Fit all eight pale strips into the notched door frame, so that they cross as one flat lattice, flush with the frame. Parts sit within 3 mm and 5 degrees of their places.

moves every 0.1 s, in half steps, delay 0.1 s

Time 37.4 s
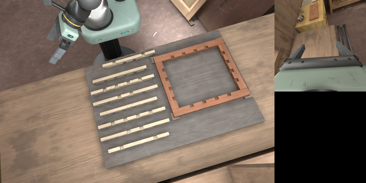C569 R409647344428558461469523592110e422581446

hold
R500502500
R501508502500506496500
R501520508497514488500
R503534514496522480500
R506544519496532474500
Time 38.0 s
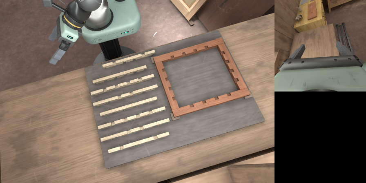C569 R409650344429561464474525593110e423580445

R511554522494542468500
R518562527494552464500
R526568533492562460500
R537572533494572457500
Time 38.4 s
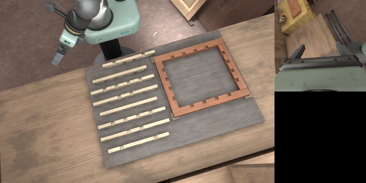C569 R411661349437575482511531594110e425580439

R546570533496580458500
R555566530497588460500
R566560525499596461500
R574552518505600464500
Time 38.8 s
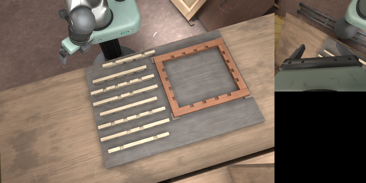C569 R421676357461592511570522568110e427580428

R578542507508602467500
R578532496511604470500
R578524484517602472500e495510446
R573516473522596474500e491512445
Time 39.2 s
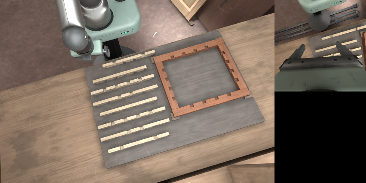C569 R438686359502595531600498497110e429581416

R565508463524592475500e491512450
R559504459526584479500
R548500455527576481500
R537496453525566481500
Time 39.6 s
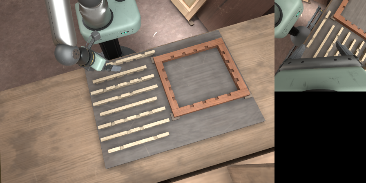C569 R452688352541585532573490433110e428584405

R526494457521554483500
R520496464516544487500
R514496471513532490500
R508498482508520493500
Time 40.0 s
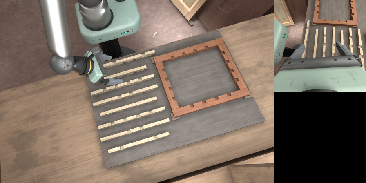C569 R459688342563574523537497407110e427586398

R503500490503510497500
hold
hold
R501512502500500500460
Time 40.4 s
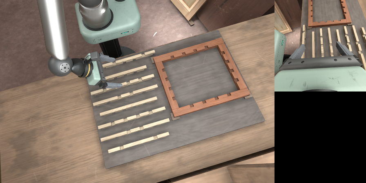C569 R460687339567571519527500404110e426587397

R501526502500500500460
R500534500500500500460
R500532500500500500466
R500520500
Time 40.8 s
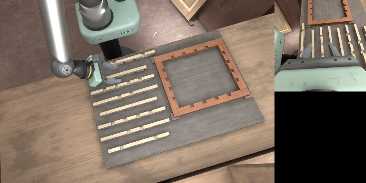C569 R460692340567571519527500404056e426588394

hold
R500502500
hold
R500500500
hold
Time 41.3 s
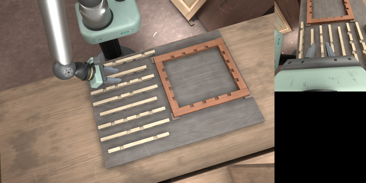C569 R460695340567571519527500404035e426589392

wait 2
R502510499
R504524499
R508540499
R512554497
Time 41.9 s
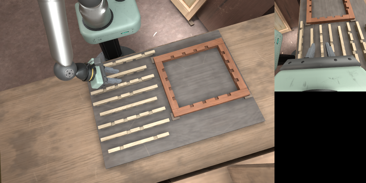C569 R461697339567571519527500404035e426590390

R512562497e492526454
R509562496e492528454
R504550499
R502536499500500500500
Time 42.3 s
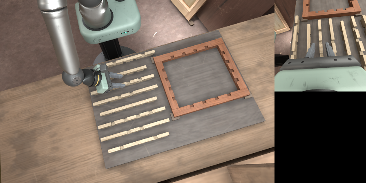C569 R463710339568571519528500404035e425595381

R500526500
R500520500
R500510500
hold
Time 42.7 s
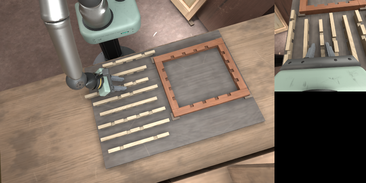C569 R463716339568571519528500404035e425598376

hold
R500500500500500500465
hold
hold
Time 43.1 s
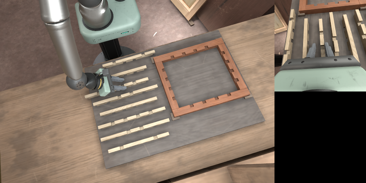C569 R463717339568571519528500404016e425599376

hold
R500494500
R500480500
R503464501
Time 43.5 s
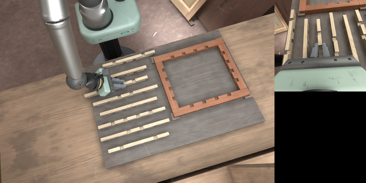C569 R463716339568571519528500404013e425598376

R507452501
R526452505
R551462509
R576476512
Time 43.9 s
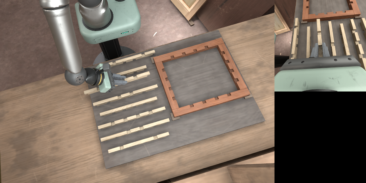C569 R467706340568571519527500404013e427594383

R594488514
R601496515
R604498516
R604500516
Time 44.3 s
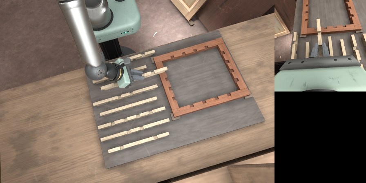C569 R488704343567571520528500404013e433592387

R604500516
R601500515
R601498515
R601498515
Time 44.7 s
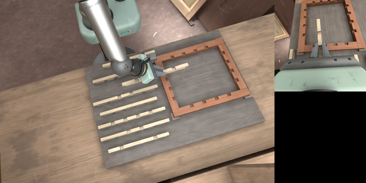C569 R510704347567571520528500404013e441593386

R602500517
R602502517
R602500517
R592506515
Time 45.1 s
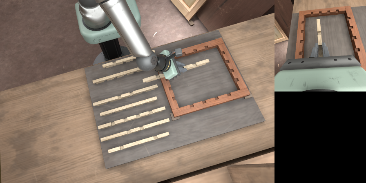C569 R533704351567571520528500404013e450596385

R578516512
R554524506
R527526504
R507520501
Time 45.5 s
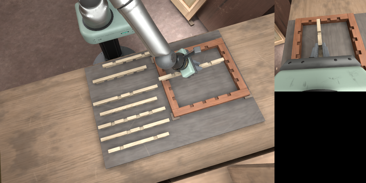C569 R548708353567571520528500404013e459601382

R500510500
R500504500
R500502500
hold
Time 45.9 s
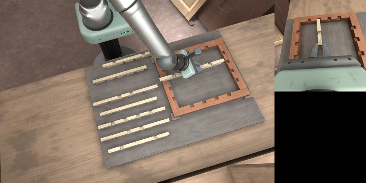C569 R548710353568571519528500404013e460603380

hold
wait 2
R512500504
R526500507
R533500506500502500500
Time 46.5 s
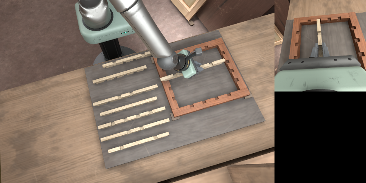C569 R550710354568571519527500404013e460603380

R528500506
R519500503
R509500501
R503500501
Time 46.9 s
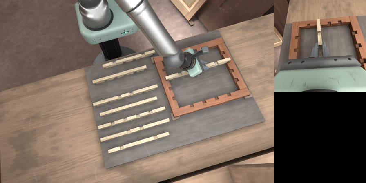C569 R555710355568571519527500404013e464604380

hold
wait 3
R500506500501500502500
R501512502
R501516502
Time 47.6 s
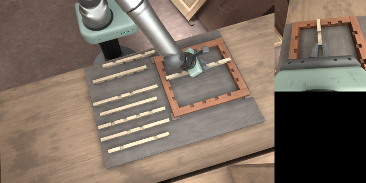C569 R556711355567571519527500404013e464605380

R498516501
R500514500
R500514500
R500516500
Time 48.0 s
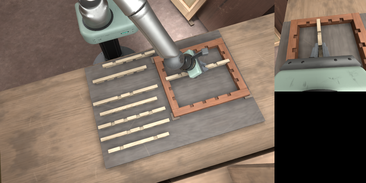C569 R556714355567571519527501404013e465606379

R500516500
hold
hold
R498506501500500500523
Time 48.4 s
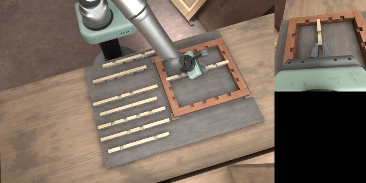C569 R556716355567571519527500404013e465608377

hold
hold
hold
R500496500
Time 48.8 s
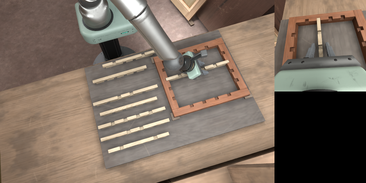C569 R555717355567571519527500404036e465608377

R500486500
R499472498
R491458493
R476452484
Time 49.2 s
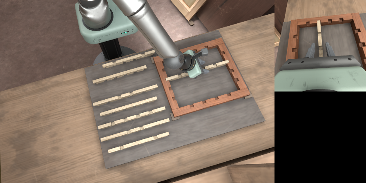C569 R555713355568571519527500404036e464606379

R450460468
R429476453
R417490443
R411496441
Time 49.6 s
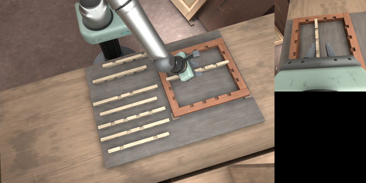C569 R543706347568571519526500404036e458601381

R409500440
R409500440501500497500
R409500440
R408502438
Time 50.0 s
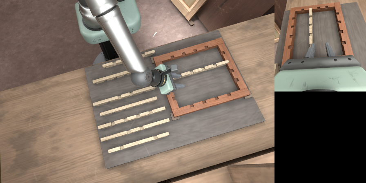C569 R523705333568570519526500404036e449601378

R409502440
R410500442
R410500442
R411500439501500497500
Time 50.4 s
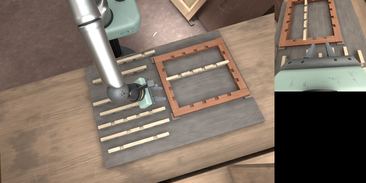C569 R503705320568570519527500404036e441603373

R411500439
R410502442
R418504447
R429506451
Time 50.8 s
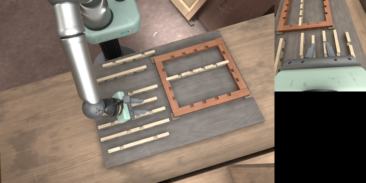C569 R483705307569569519526500404036e434607366

R452510466
R470514480
R488512492
R497506497
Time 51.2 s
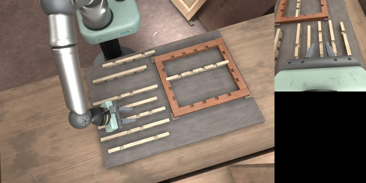C569 R474708300569569520527501404036e429612361

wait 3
R500500500
hold
hold
R500512500
R500524500499500498500
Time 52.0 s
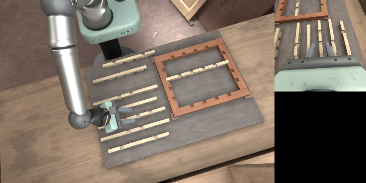C569 R474708300569569519526501404036e429613361

R500530500
R500530500
R501526497
R501522497
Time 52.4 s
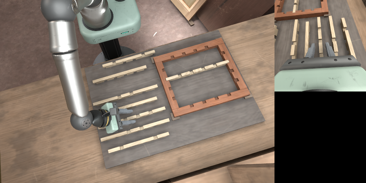C569 R474714300570569519527500404036e429616358

hold
hold
R500500500500498500464
hold
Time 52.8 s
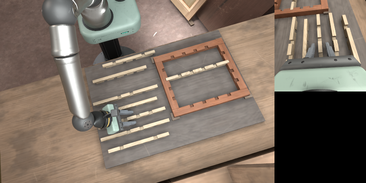C569 R474717300570569519526500404036e429617357

hold
hold
R500498500
R500488500
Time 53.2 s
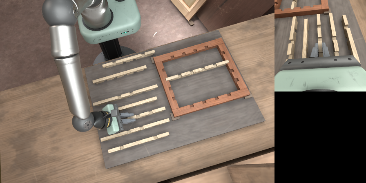C569 R474717300570569520527500404013e429618357

R501472502
R504458505
R514448507
R535456518
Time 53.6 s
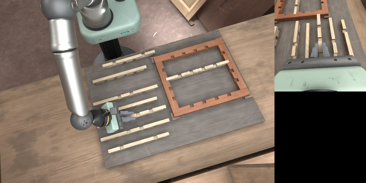C569 R475710300570569520527500404013e429615359

R560468532
R582482542
R590492546
R593500549
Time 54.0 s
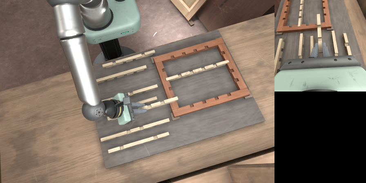C569 R489704308570569520527500404013e434608365

R593500549e542486524
R593500549
R593498549
R591500549
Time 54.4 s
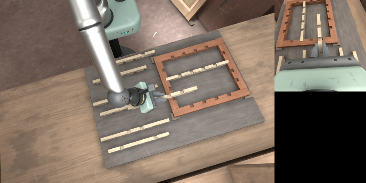C569 R509704319570569520527500404013e442605370

R593500549
R593500549
R593498549
R591500549
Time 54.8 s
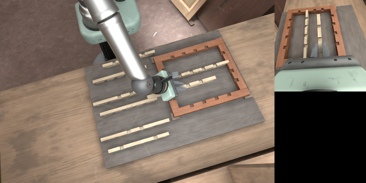C569 R530704330570569520527500404013e450604374

R589504548
R579512541
R562520531
R538526519
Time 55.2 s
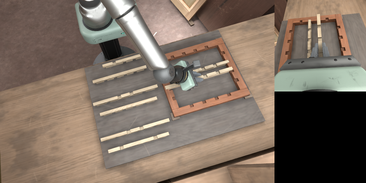C569 R548706340569569520527500404013e459605377

R516524507
R503516501
R500506500
hold
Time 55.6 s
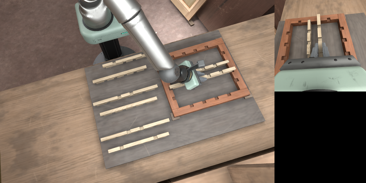C569 R551710341570569520527500404013e462608375

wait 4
R500508500501502502500
R500514500
R500516500
R498516501
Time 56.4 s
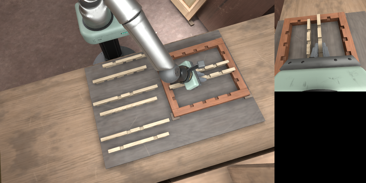C569 R552712341569570519527501404013e462609374

R498516501
R500514500
R500514500
R500514500
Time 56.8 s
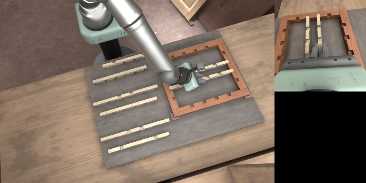C569 R551715341569570519527501404013e463611373

R500512500
hold
hold
R500506500501500502523
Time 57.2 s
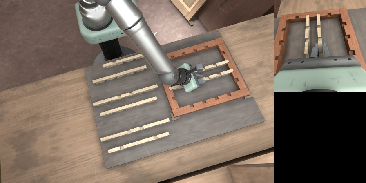C569 R551716341570569520527500404013e463612372

hold
hold
hold
R500492500
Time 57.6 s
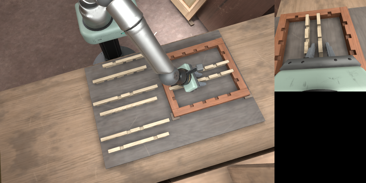C569 R551717341569569520527501404036e463612371

R500478500
R494462502
R485452506
R463454515
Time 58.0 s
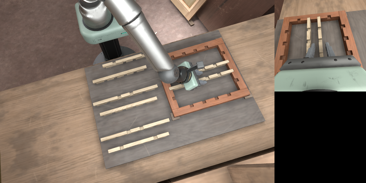C569 R551711342569569520527501404036e462609374

R434466524499500503500
R412480533
R402492540499500503500
R397500539500500504500
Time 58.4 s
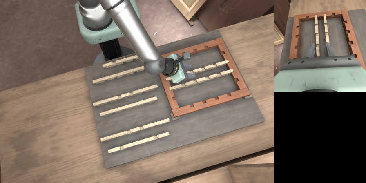C569 R535705347569570519526500404036e453600381

R397502539
R395502540500498504500
R395502540500498504500
R396502542500500504500
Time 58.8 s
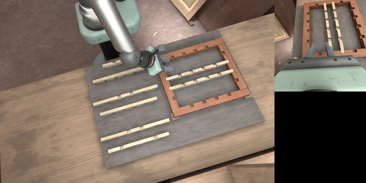C569 R512705356567572518526500404036e443592390

R395502540500500504500
R395500540
R397502539500498504500
R401504538
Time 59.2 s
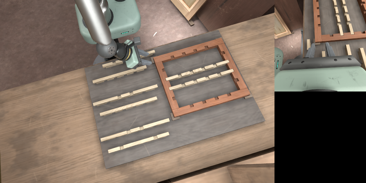C569 R489705365565574518526500403036e434586399

R408506535500500504500
R429510527
R454514519
R475514508
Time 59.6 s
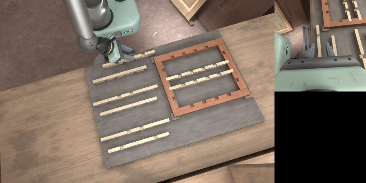C569 R472706371564575517526500403036e429584406

R490510502
hold
R500502500501500502500
hold
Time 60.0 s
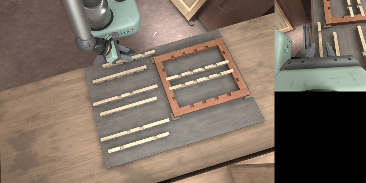C569 R470708372563575517526500403036e428584404

hold
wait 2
R500512500
R500524500
R499530498
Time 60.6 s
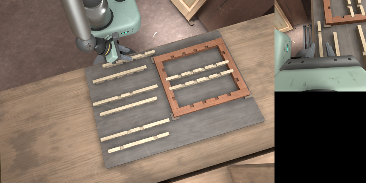C569 R470709372563576517526500403036e428584403

R499530498500498500500
R500528500
R500522500
hold
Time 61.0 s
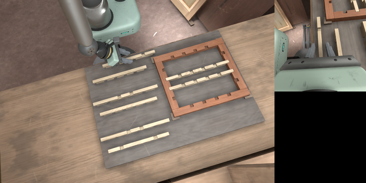C569 R470716372563576518527501404036e428588395

hold
R500500500
R500502500499500498464
hold
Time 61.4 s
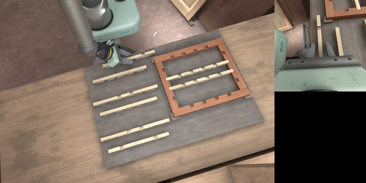C569 R470717372563576518527501404036e428588394

hold
hold
R500492500
R500478500
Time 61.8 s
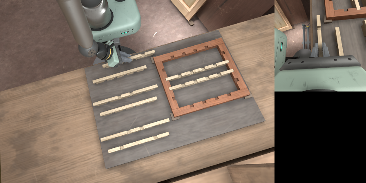C569 R470717372563575518527500404013e428588393

R504462499500502500500
R511448496500504500500
R529448486501512502500
R554460469501522504500
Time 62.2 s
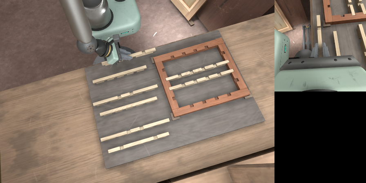C569 R471709371564575517525500403013e429585403

R576474452501530504500
R587484439501536504500
R590490434502538506500
R590494434504538505500
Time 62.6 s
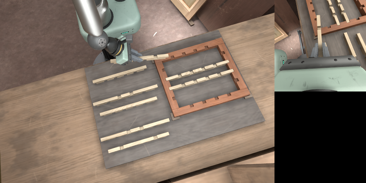C569 R486703362563577504505502400013e432583408

R590494435503538503500
R591494442503538503500
R589496453501538502500
R587498465501538502500
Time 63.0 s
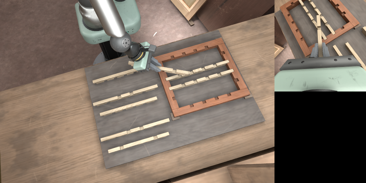C569 R506702348559580490476505403013e439585403

R585500476500540500500
R585500485497540499500
R582502495497538499500
R579502503496538500500
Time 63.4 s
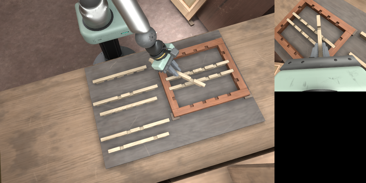C569 R525702343554580473449505414013e448588400

R577504508496538500500
R576504512496538500500
R577504514496538500500
R575504519494538500500
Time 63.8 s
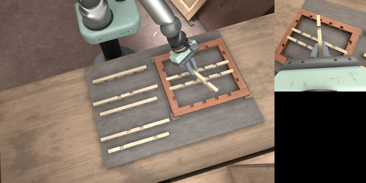C569 R542703345544579456427503432013e459592399

R575504519494538500500
R575506519494538500500
R569512515496534500500
R562518509496530500500
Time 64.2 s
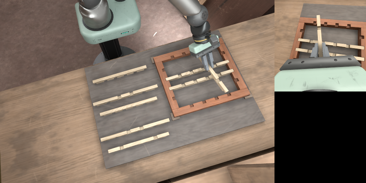C569 R559704349529577443410501456013e475600399

R546524503498524501500
R524530501498512501500
R508524499
R502512499
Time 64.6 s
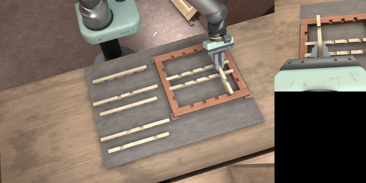C569 R569709350518576437404500473013e487610398

R500504500500500500500
hold
hold
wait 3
R501506502
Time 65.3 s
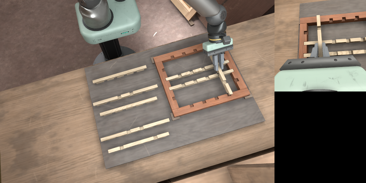C569 R569711350518575437404500473013e488611398

R503512501500502500500
R503516501
R501516502
R498514501
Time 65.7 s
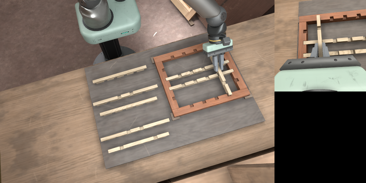C569 R569713351517576437404500473013e489612398

R500516500
R500516500
R500516500499500498500
R500512500
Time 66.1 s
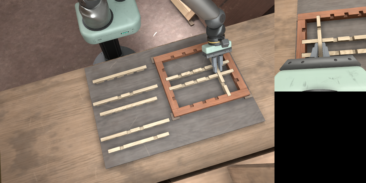C569 R569716351518575436404500473013e490613398

hold
hold
R500504500503500501523
hold
hold
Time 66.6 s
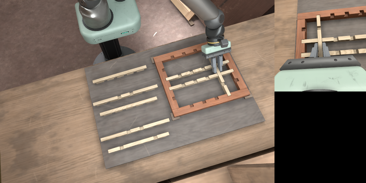C569 R569717351518575436404500473030e491614398

hold
R500492500
R500480500
R496464495500498500500
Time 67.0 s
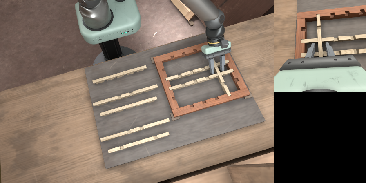C569 R569717351518575437404500473036e491614398

R491454489500496500500
R480454471500488500500
R466466447499476498500
R457480425499468496500
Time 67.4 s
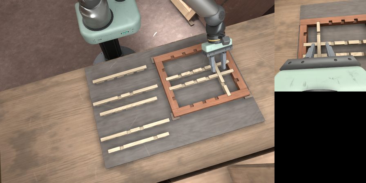C569 R567708348521575438405500469036e485608397

R455492415499464496500
R457496410497464497500
R456498408497464497500
R455498410499462496500e449500449
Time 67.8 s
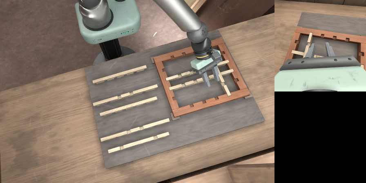C569 R558705329538574444416501446036e473603391

R451498412501462497500e452506450
R449498417500464496500e472508468
R449496421498464494500e483510474
R439498430499462498500e476514467
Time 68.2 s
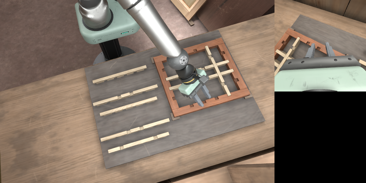C569 R547705310554572456435503424036e464604381

R430498433500462500500
R425500442499464498500
R421500448499464498500
R414502453500462500500
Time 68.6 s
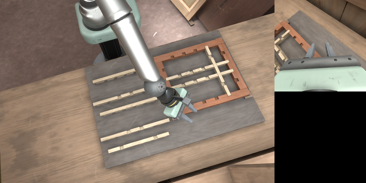C569 R532704295565571473458503409036e457608373

R410502459498462501500
R406502465497464499500
R403502468500464500500
R403502468500464500500
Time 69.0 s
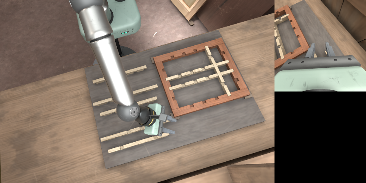C569 R513705286570571491486501401036e447614363

R402502466498464501500
R407504467498464501500
R418506468500468500500
R439510473499476498500
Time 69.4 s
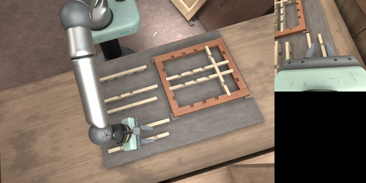C569 R491705278569572510513500401036e438624353

R462514481499484498500
R481514490500492500500
R494508496
R499502498500500500500
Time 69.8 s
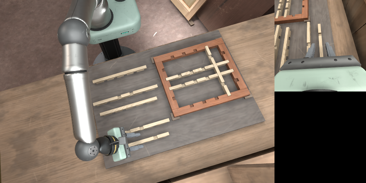C569 R481708274568571519526500404036e434634347

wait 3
R500500500
hold
hold
R500512500
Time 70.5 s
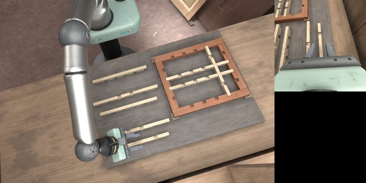C569 R481708274568571519526500404036e434635347

R500522500
R500530500
R498530501500498500500
R498528501
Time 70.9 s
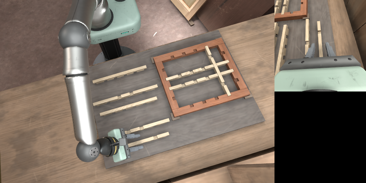C569 R481712274568571519526500404036e434636346

R500522500
hold
R500504500
R500500500500500500464
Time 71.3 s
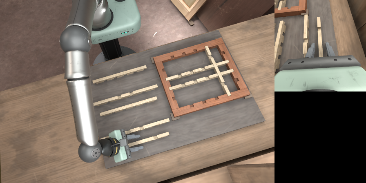C569 R481717274568571519527500404036e434639345

hold
hold
hold
R500498500
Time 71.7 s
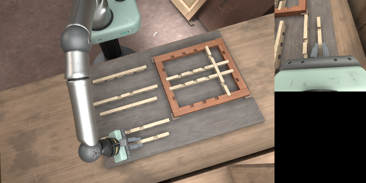C569 R481717274568571519527500404013e434639345

R500488500
R501472502
R503456503500502500500
R509446507500506500500
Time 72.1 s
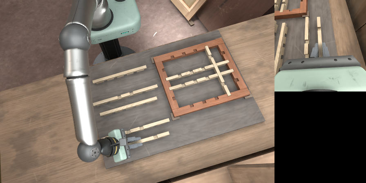C569 R481713274568571519527500404013e434637346

R520452518499516503500
R534464525500524504500
R546478529500530504500
R551488529500534506500
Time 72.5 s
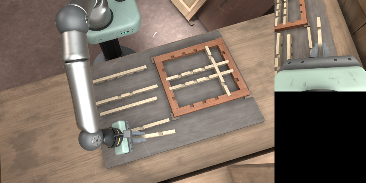C569 R487704278568573509513500401013e436625353

R551490531501534508500
R551492529501534508500
R551494529501534508500
R551492531503536507500
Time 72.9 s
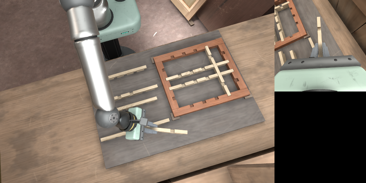C569 R498702285564576492487501401013e442612364

R550492534503536507500
R548492534502534506500
R545494538501534504500
R545496542501536504500
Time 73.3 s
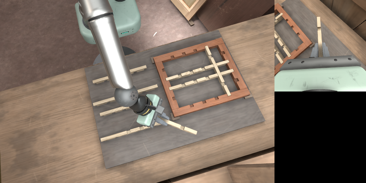C569 R509700292557579477461502408013e450603375

R541498548501536502500
R538500551500536500500
R534502557500536500500
R532504563497534499500
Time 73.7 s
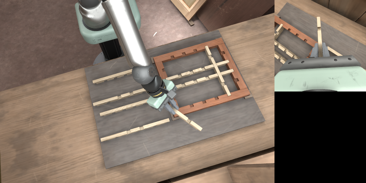C569 R518700303548580463437502422013e457597386

R527506567494534496500
R521508569494534496500
R518510572492534497500
R517512575492534497500e509490533
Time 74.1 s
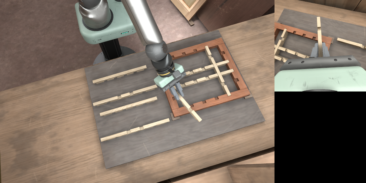C569 R523701318538577449419501441013e461593398

R515512574492534497500e514494529
R516514571490534497500
R518520562493530499500
R517526547496524500500
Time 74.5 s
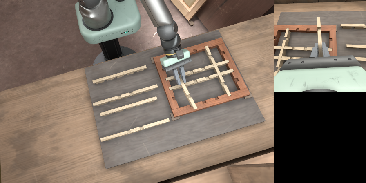C569 R527704334525572435407500464013e464592405

R510530526498516501500
R504528511
R501518504
R501506502
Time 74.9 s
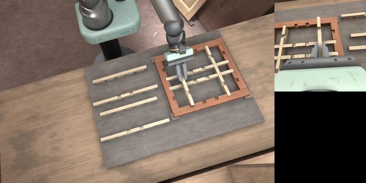C569 R529710339519571432404500473013e471595406

R500502500
hold
hold
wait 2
R500506500
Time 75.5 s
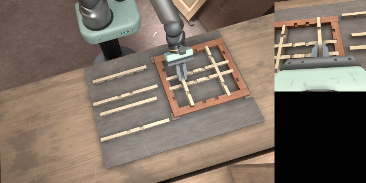C569 R529711339519571433404500473013e472595406

R499512498
R499516498
R500516500
R500514500
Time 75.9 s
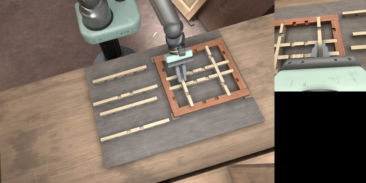C569 R529713339519571433404500473013e473596405

R500516500
R500516500
R501516497
R500508500
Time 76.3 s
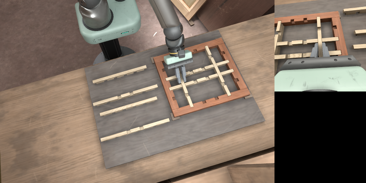C569 R529716339519571432404500473013e475598403

hold
R500506500500500500500
hold
R500506500500500500523
hold
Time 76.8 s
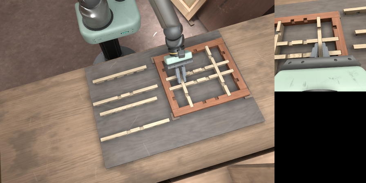C569 R529716339519571432404500473013e475598403

hold
R500500500
R500498500
R500488500
R498472501
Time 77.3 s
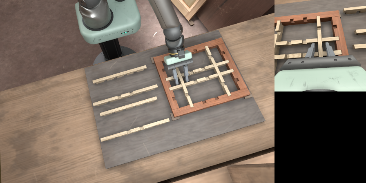C569 R529717339519571432404500473036e476599403

R495456498500496500500
R489448494500490500500
R478458487504484500500
R468474480508476503500
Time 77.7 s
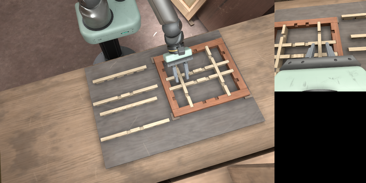C569 R527709338521571433405500470036e469594406

R461488473511470506500
R456496470512468508500
R456500470513468510500
R458500470513468510500
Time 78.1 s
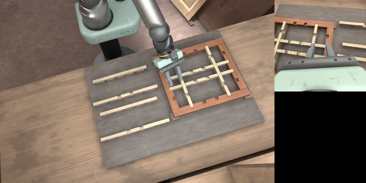C569 R519705333531577444413499450036e459590405

R458500470513468510500
R454500471511468511500
R453500476507466508500
R450500477505466507500
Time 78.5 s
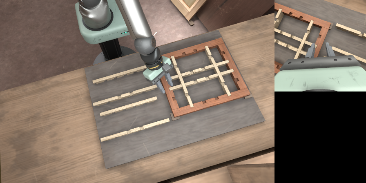C569 R510705327536584460428498431036e456589403

R449500482501464504500
R452500487501464502500
R451500490499466498500
R454500497500464494500
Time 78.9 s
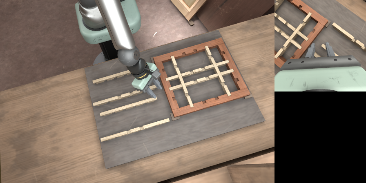C569 R499705322543586472449497414036e448589396

R453502502499464492500
R453502502498466490500
R455500505497466488500
R455500507498466486500
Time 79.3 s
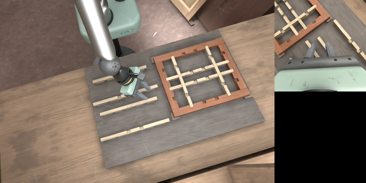C569 R488705322553583484474498404036e439590391

R456500509500468485500
R454502510501468487500
R454502510501466487500
R454502510501466487500
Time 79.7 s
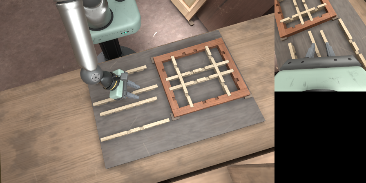C569 R478705324564577498498499400036e433593385

R457504506503470490500
R461506505503474492500
R473512502502480495500
R483514500501488497500
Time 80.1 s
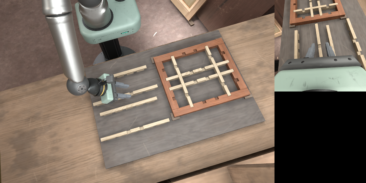C569 R469706326569571515521500402036e428597378

R494510500
R498506501
hold
hold
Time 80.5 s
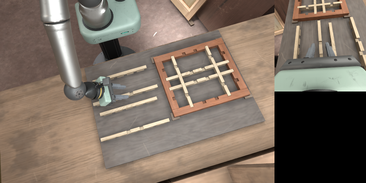C569 R467708326569570519527500404036e427599375

hold
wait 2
R500512500
R500524500
R499530498
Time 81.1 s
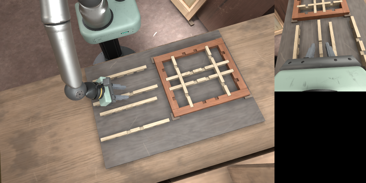C569 R467710326569570519527500404036e427600374

R500530500
R500528500498498501500
R500522500
hold
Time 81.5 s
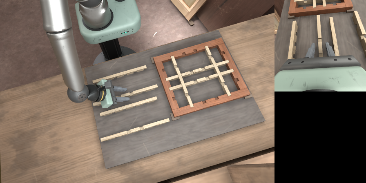C569 R467716326568570519527500404036e426603370

R500502500
R500500500501500502464
hold
hold
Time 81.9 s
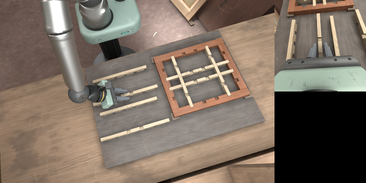C569 R467717326568571520527500404013e426604369

hold
R500498500
R500488500
R500472500
R503458503
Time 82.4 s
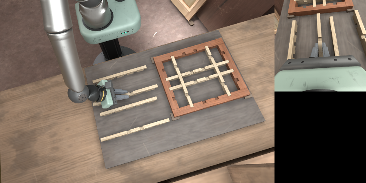C569 R467715325568571520527500404013e427603370

R514450507
R538454519
R561468529
R580484539
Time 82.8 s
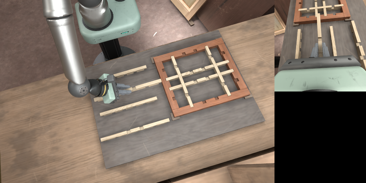C569 R472705328568571519527500404013e428598377

R591494543
R594498546
R594498546
R594498546499502498500
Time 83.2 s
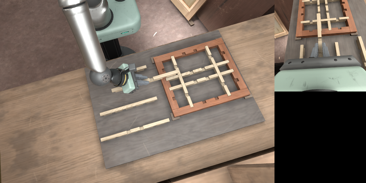C569 R492704338568571520528500404013e435594383

R594500546
R593500544
R594500546
R594498546
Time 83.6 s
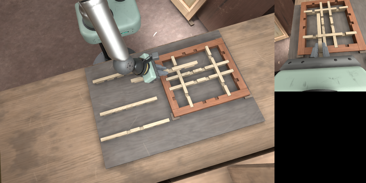C569 R513704348568571519527500404013e441593386

R594498546
R593500544
R591504543
R578512538
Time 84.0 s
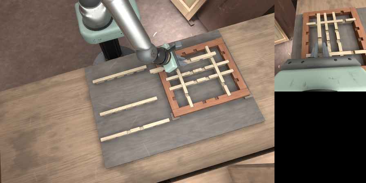C569 R533704359568571519527500404013e449594388

R562520531
R538526519
R516526507
R503516501
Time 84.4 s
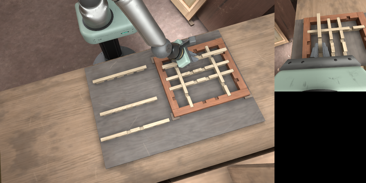C569 R545709365568571519527500404013e456597386

R500506500
R500502500501500502500
R499502498
hold
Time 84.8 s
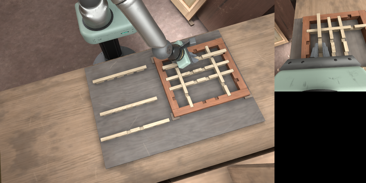C569 R545711364568571519527500404013e457599384

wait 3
R500502500
R500506500499498498500
R500510500
R497514499500500500500
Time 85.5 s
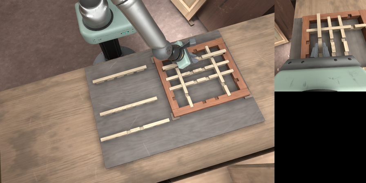C569 R545711364568571519527500404013e457599384

R499516498
R500516500
R500516500
R498516501
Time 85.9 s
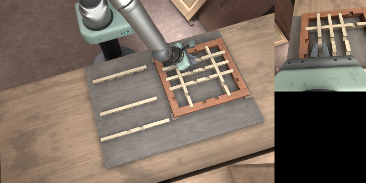C569 R545714364568571519527500404013e458601381

R500514500
R500508500
hold
hold
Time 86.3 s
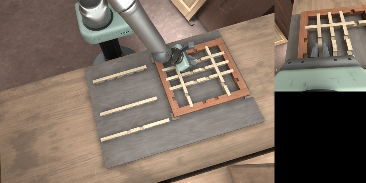C569 R545716364568570519527500404013e458602380

R500506500500500500523
hold
hold
hold
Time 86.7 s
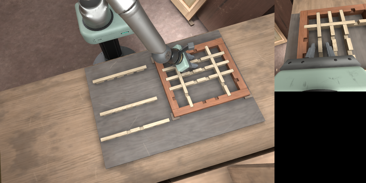C569 R545717364568571519527500404036e458603379

R500492500
R500480500
R497466497
R492456490
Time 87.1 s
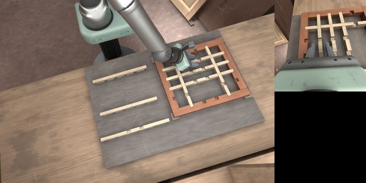C569 R545714364568570519527500404036e458602381

R477456475
R460464454
R444478436
R436492427
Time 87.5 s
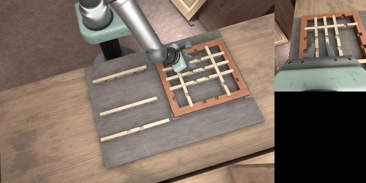C569 R538706357568570519527500404036e454597385

R432500422
R432502422501500497500
R432500422
R431500420
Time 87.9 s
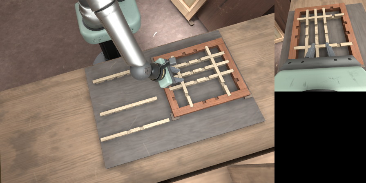C569 R524705340569570519527500404036e448598380

R432500422
R433500424
R433500424
R432500422501500497500
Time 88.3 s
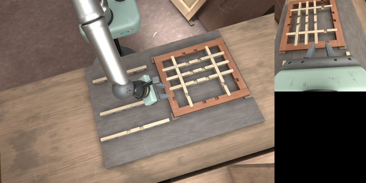C569 R509705322569570520527500404036e443602373

R430500423
R432500422
R432500422
R432502422
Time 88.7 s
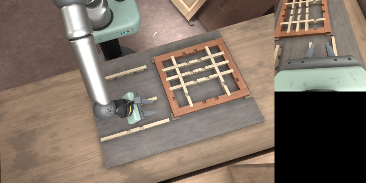C569 R493705305570569520527501404036e438609365

R436502427
R444504436
R456510451499500498500
R472514468
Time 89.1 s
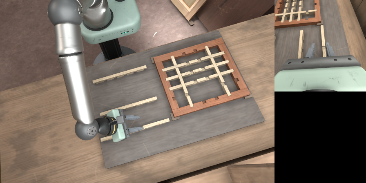C569 R480706290570569520527501404036e432618356

R486512482
R495508493
hold
hold
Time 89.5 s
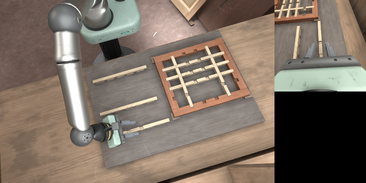C569 R477708286570568520527500404036e431623353

hold
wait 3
R501512502
R501522502
R500530500
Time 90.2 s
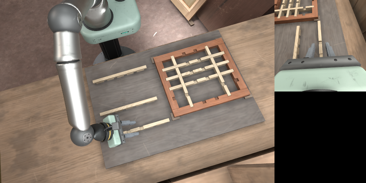C569 R477709287570568520527500404036e431623353

R500530500
R502526499
R503520501
R501512502
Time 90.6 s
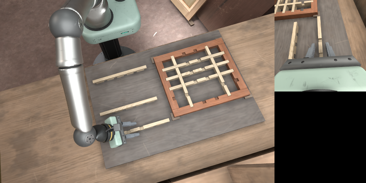C569 R478715287570568520527500404036e431627351

hold
hold
R499500498500502500464
hold
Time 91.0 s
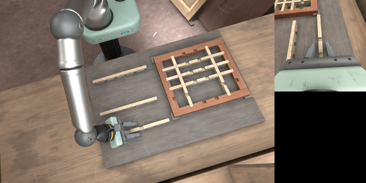C569 R478717287570568520527500404036e431627351

R500498500500500500500
hold
R500500500
hold
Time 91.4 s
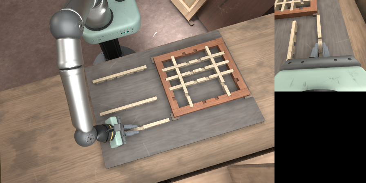C569 R478717287571568520527500404013e430627351

R500498500
R500488500
R500474500
R505458502
R514448507
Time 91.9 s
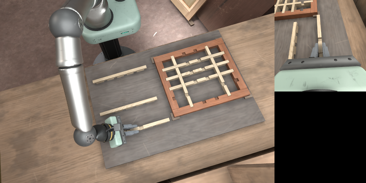C569 R478714287571568520527500404013e430625352

R536454520
R561468534
R580484543
R589494548e543474526
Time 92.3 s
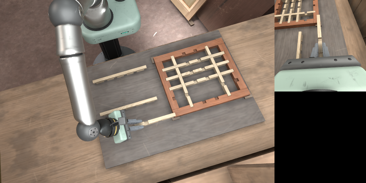C569 R485705291571568520527500404013e434618357

R593498549
R594498551
R592498551
R591500549
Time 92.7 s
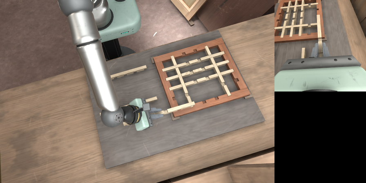C569 R505704302570568520527500404013e443613362

R594500551
R592500551
R592500551
R591500549
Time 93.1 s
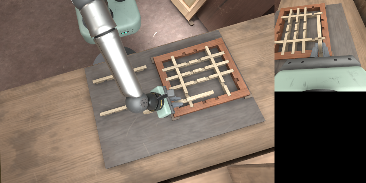C569 R526704313570568520527500404013e451611367

R591500549
R591502549
R577512542
R561522534
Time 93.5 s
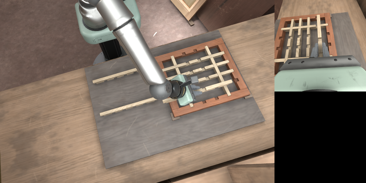C569 R546704325570568520527500404013e460611371

R536526520
R516524507
R503516501
R500508500
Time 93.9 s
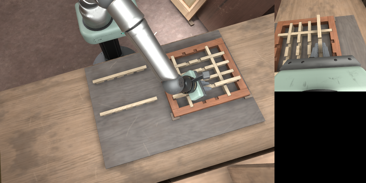C569 R555709329571568520527500404013e464614370

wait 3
R500500500
hold
hold
R500506500500498500500
R501512502
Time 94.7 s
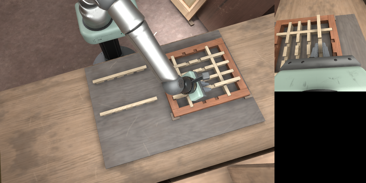C569 R555710329571568520527500404013e465614370

R500514500
R500514500
R500516500
R500516500
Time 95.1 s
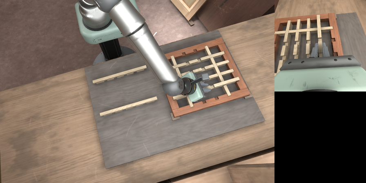C569 R555713330570568520528500404013e465616369

R500516500
R500516500
hold
hold
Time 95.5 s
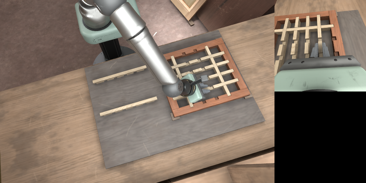C569 R555716330571568520528500404013e465618367

R498506501501500502523
hold
hold
hold
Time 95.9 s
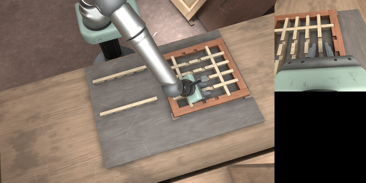C569 R555717330570568521528500404036e465618367

R500492500
R502478499
R496464500
R484452498
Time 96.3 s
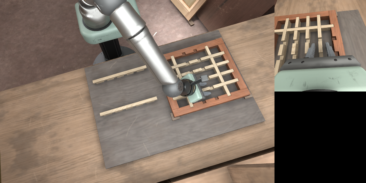C569 R555715330570568520527501404036e465617368

R460454492
R431466485499500503500
R408482481
R397494481499500503500
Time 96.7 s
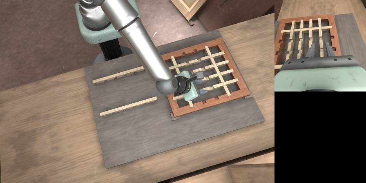C569 R546706328570569520527500404036e460610371

R393500481
R392500479501498502500
R392502479500500504500
R392502479500500504500
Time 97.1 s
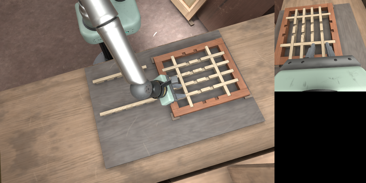C569 R523705323569570520528500404036e449605372

R393500481e466490501
R392500479501500502500
R393500481499500503500
R393502481500500504500
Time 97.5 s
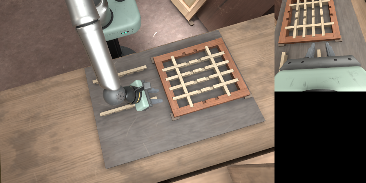C569 R499705319568571519527500404036e440603372

R399504480
R408506481499498503500
R428510486
R453514491501500502500
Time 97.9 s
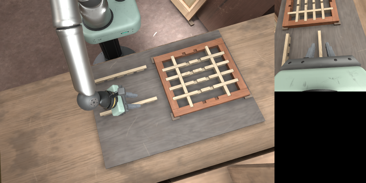C569 R477706314566573519528500404036e432603371

R476514495
hold
R498504501
hold
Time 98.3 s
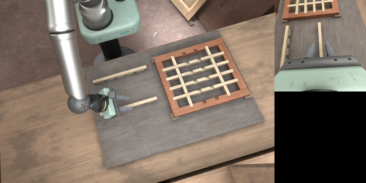C569 R470708313565573519528500404036e430605369

hold
hold
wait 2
R502510499
R502522499
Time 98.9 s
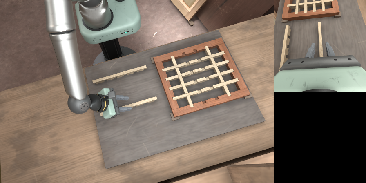C569 R470709313565573519528500404036e430605369

R500530500
R500530500498502501500
R500526500
R500520500
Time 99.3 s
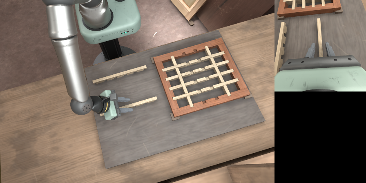C569 R470715313565573518527500404036e430607366

R499512498
hold
hold
R500500500500500500464
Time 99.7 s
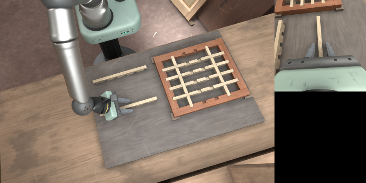C569 R470717313565574518527500404036e430609365

hold
hold
hold
R500496500
R500484500
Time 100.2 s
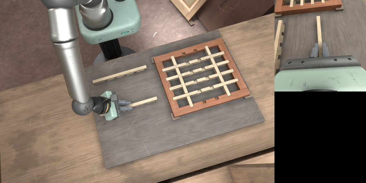C569 R470717313565574518527500404013e430608365

R503470501
R507454501500504500500
R516444502500508500500
R534452504498518501500
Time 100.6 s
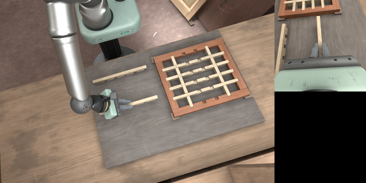C569 R471711313565574517526500403013e430605368

R553470502499528503500
R568482496500532504500
R572490492498536505500
R574494492498538505500
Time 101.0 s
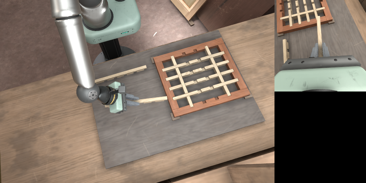C569 R482703313566575505507500400013e434598377

R573492494498538505500
R573494494500538504500
R572494497500538504500
R568496503500538504500
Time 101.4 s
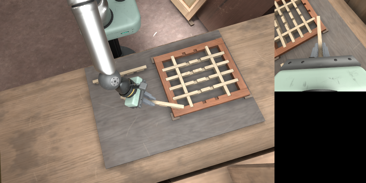C569 R498702312561577485478499402013e441595383

R567496510500538504500
R563498518501538502500
R560498525500538500500
R557500533499538498500
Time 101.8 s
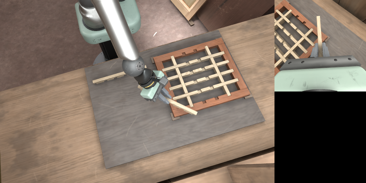C569 R513701314553579469451498413013e450593390

R554502538499538496500
R551506546497538497500
R549506551497536497500e534500530
R546506555496536495500e535502529
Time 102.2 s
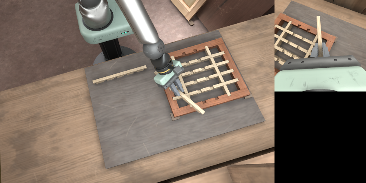C569 R525702322543578454428499431013e456592396

R545506557496538495500e536504524
R544508556496538495500
R544510556495536498500
R540516546495532498500
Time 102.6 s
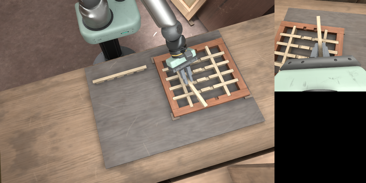C569 R535703335531575441411500454013e464593402

R534524536497526499500
R523528519499516498500
R510528509500508500500
R503520501
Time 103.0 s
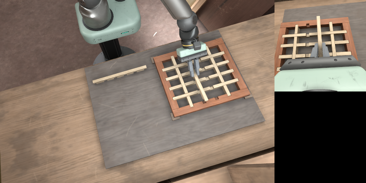C569 R542708343519573435404500472013e474598403

hold
hold
hold
hold
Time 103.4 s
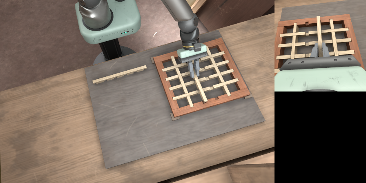C569 R542710343518573434404500473013e476599402

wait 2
R500508500
R497514499
R497516499
R500514500
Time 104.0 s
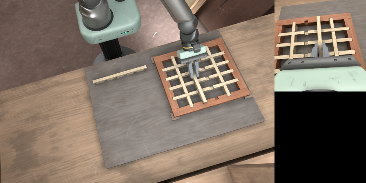C569 R542712343518573434404500473013e477600402

R501516502
R500516500
R500516500
R500514500
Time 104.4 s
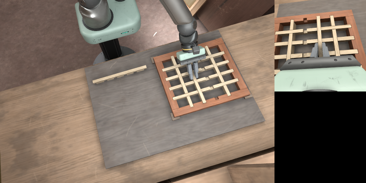C569 R542716343518573434404500473013e479601401

R500508500
hold
hold
R500508500500500500523
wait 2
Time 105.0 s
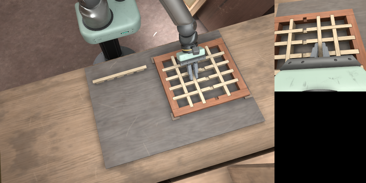C569 R542717343518573434404500473014e479602401

hold
R500490500
R500478500
R496462500502496499500
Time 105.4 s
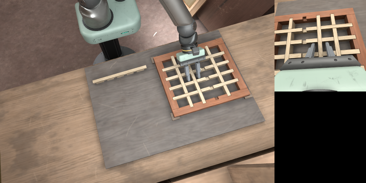C569 R542717343518573434404500473036e479602401

R487450501502492499500
R475452497503486501500
R462468496505476502500
R452484493508470503500
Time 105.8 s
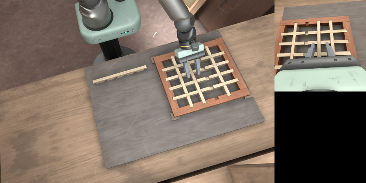C569 R539707343522574437406500467036e471596403

R446494494509466505500
R445500492510464504500
R444500490510464504500
R443500493509464507500
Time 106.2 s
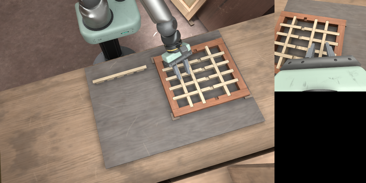C569 R528705341534579449417500445036e459590404

R443500493509464507500
R441500494509464507500
R439502494507464508500e477494501
R439502499505462507500e476494499
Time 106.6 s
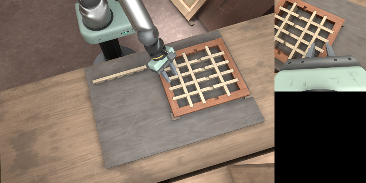C569 R515705339542584465435501424036e451587404

R435502500502462506500
R432500502501464504500
R429500507500464500500
R427500512501462497500
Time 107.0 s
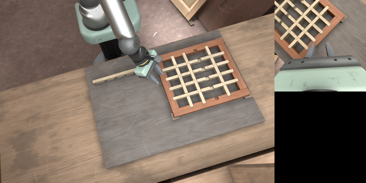C569 R501705339547586480459500409036e444586403

R425502517500462494500
R425502524498464490500
R425502528497464488500
R425500528499464487500
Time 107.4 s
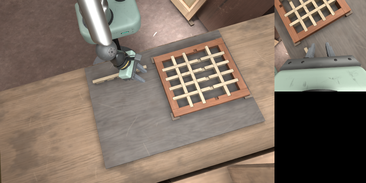C569 R485705343555583493486501401036e437586401

R423502529501464487500
R427504527501466487500
R434504523501470491500
R447508517501474493500
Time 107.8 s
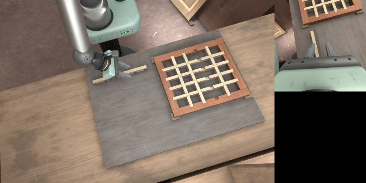C569 R468706349563577508513500401036e431587397

R465514510501482497500
R482516503500490500500
R494510502
hold
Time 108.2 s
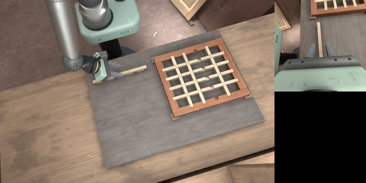C569 R460708352563575518527500404036e428589392

hold
R500500500
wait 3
R500512500
R500522500
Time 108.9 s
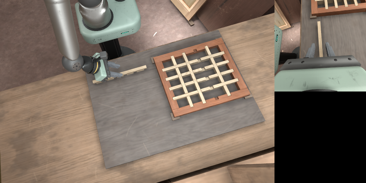C569 R459709352563576518527500404036e428589392

R500530500
R501530502
R501526502
R500520500
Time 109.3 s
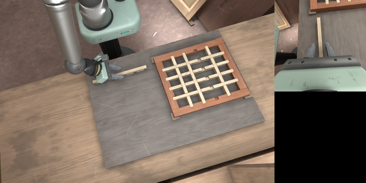C569 R459715352563575518527500404036e428592386

R500512500
hold
hold
R499500498500500500464
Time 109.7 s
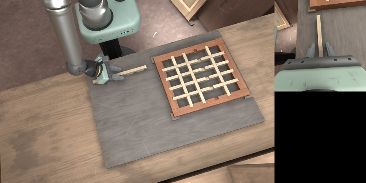C569 R459717352563575518527500404036e428593384

hold
R500500500
hold
R500498500
R500486500
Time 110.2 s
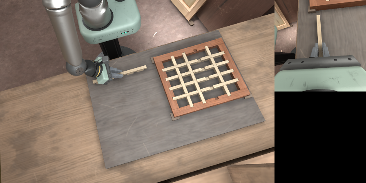C569 R459717352563575518527500404013e428593384

R502470499
R508454499500504500500
R517444495500508500500
R542452485500516500500
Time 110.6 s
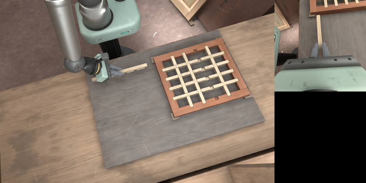C569 R461710351563576516525500403013e428590390

R569468472499526503500
R587482458500534504500
R594490449498538505500
R594494445499538507500
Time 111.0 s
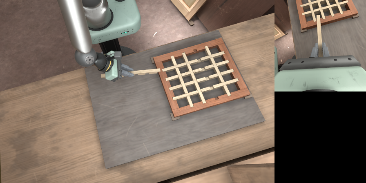C569 R476703345563577503504500400013e432586398

R596492448499538507500
R594494455498538505500
R591496463500538504500
R587498476499540503500
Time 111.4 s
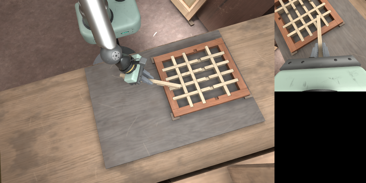C569 R497702334558580485476499403013e439587399

R585498485498540501500
R581500497500538500500
R578502505499538498500
R574502513497538497500
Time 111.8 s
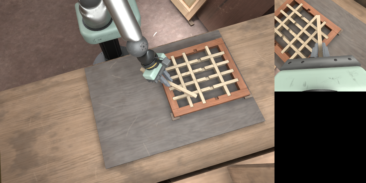C569 R515702332551581469449499414013e447588399

R572502518497538497500e543508511
R572504523499538496500e545510510
R571504527497538497500e545514504
R568504529497538497500
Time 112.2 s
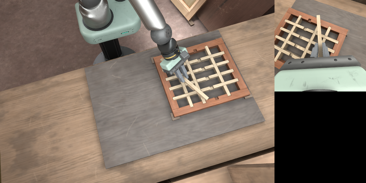C569 R531703337541579454426500433013e456590401

R567504533497536497500
R567504531496536495500
R565508528497536497500
R561516523497534499500
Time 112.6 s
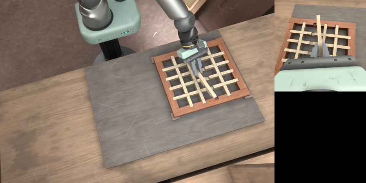C569 R546704343529577442410500456013e467595402

R552522516497528499500
R532528509497516499500
R513528501497506499500
R504518499
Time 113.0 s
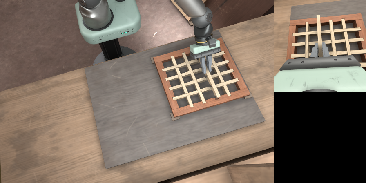C569 R555709347518575437404500472013e480602401

R500508500500500500500
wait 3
R500500500
hold
hold
R500506500
R500512500
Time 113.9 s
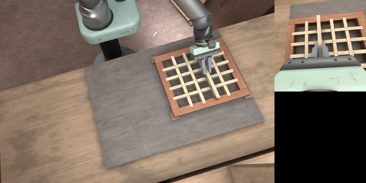C569 R555711346518575437404500473013e482604401

R500516500501500502500
R501516502
R501516502
R500514500
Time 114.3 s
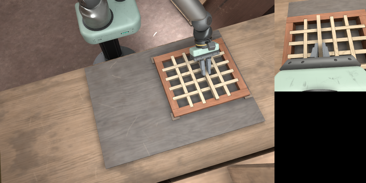C569 R555714347518576437404500473013e483605400

R500514500
R500514500
R500510500
hold
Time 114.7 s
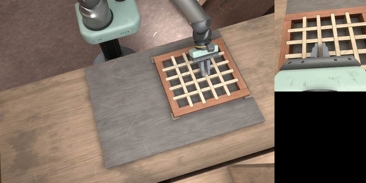C569 R556717347518575437404500473013e485607400

hold
R500506500500500500523
hold
hold
hold
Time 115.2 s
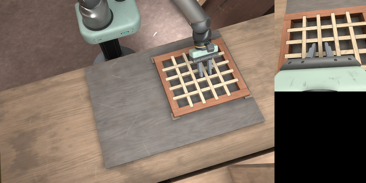C569 R556717347518576437404500473036e485607400

R500492500
R500482500
R498466501
R498450505
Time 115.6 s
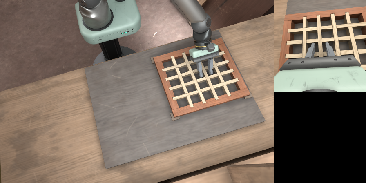C569 R556716347518575437404500473036e484606400

R495434519
R489428537
R486428551
R483432561
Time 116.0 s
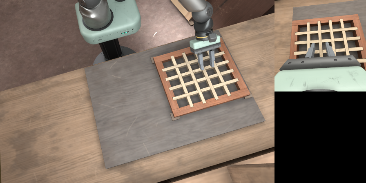C569 R554702351518575437404500473036e477599404

R484440562
R486450555
R489462541
R492474529
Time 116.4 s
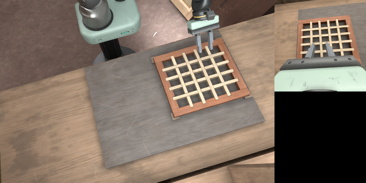C569 R551689364518575437404500472036e468591412

R496486517
R499492507
hold
hold
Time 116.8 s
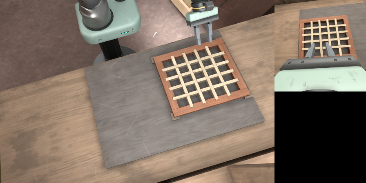C569 R549685368518575437404500473036e465590415

hold
hold
hold
hold
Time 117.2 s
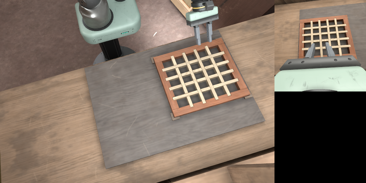C569 R549685368518575437404500473036e465590415

hold
hold
hold
hold
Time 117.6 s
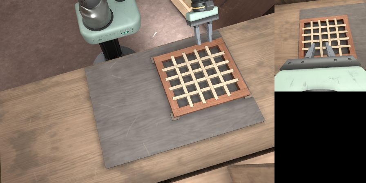C569 R549685368518575437404500473036e465590415

done
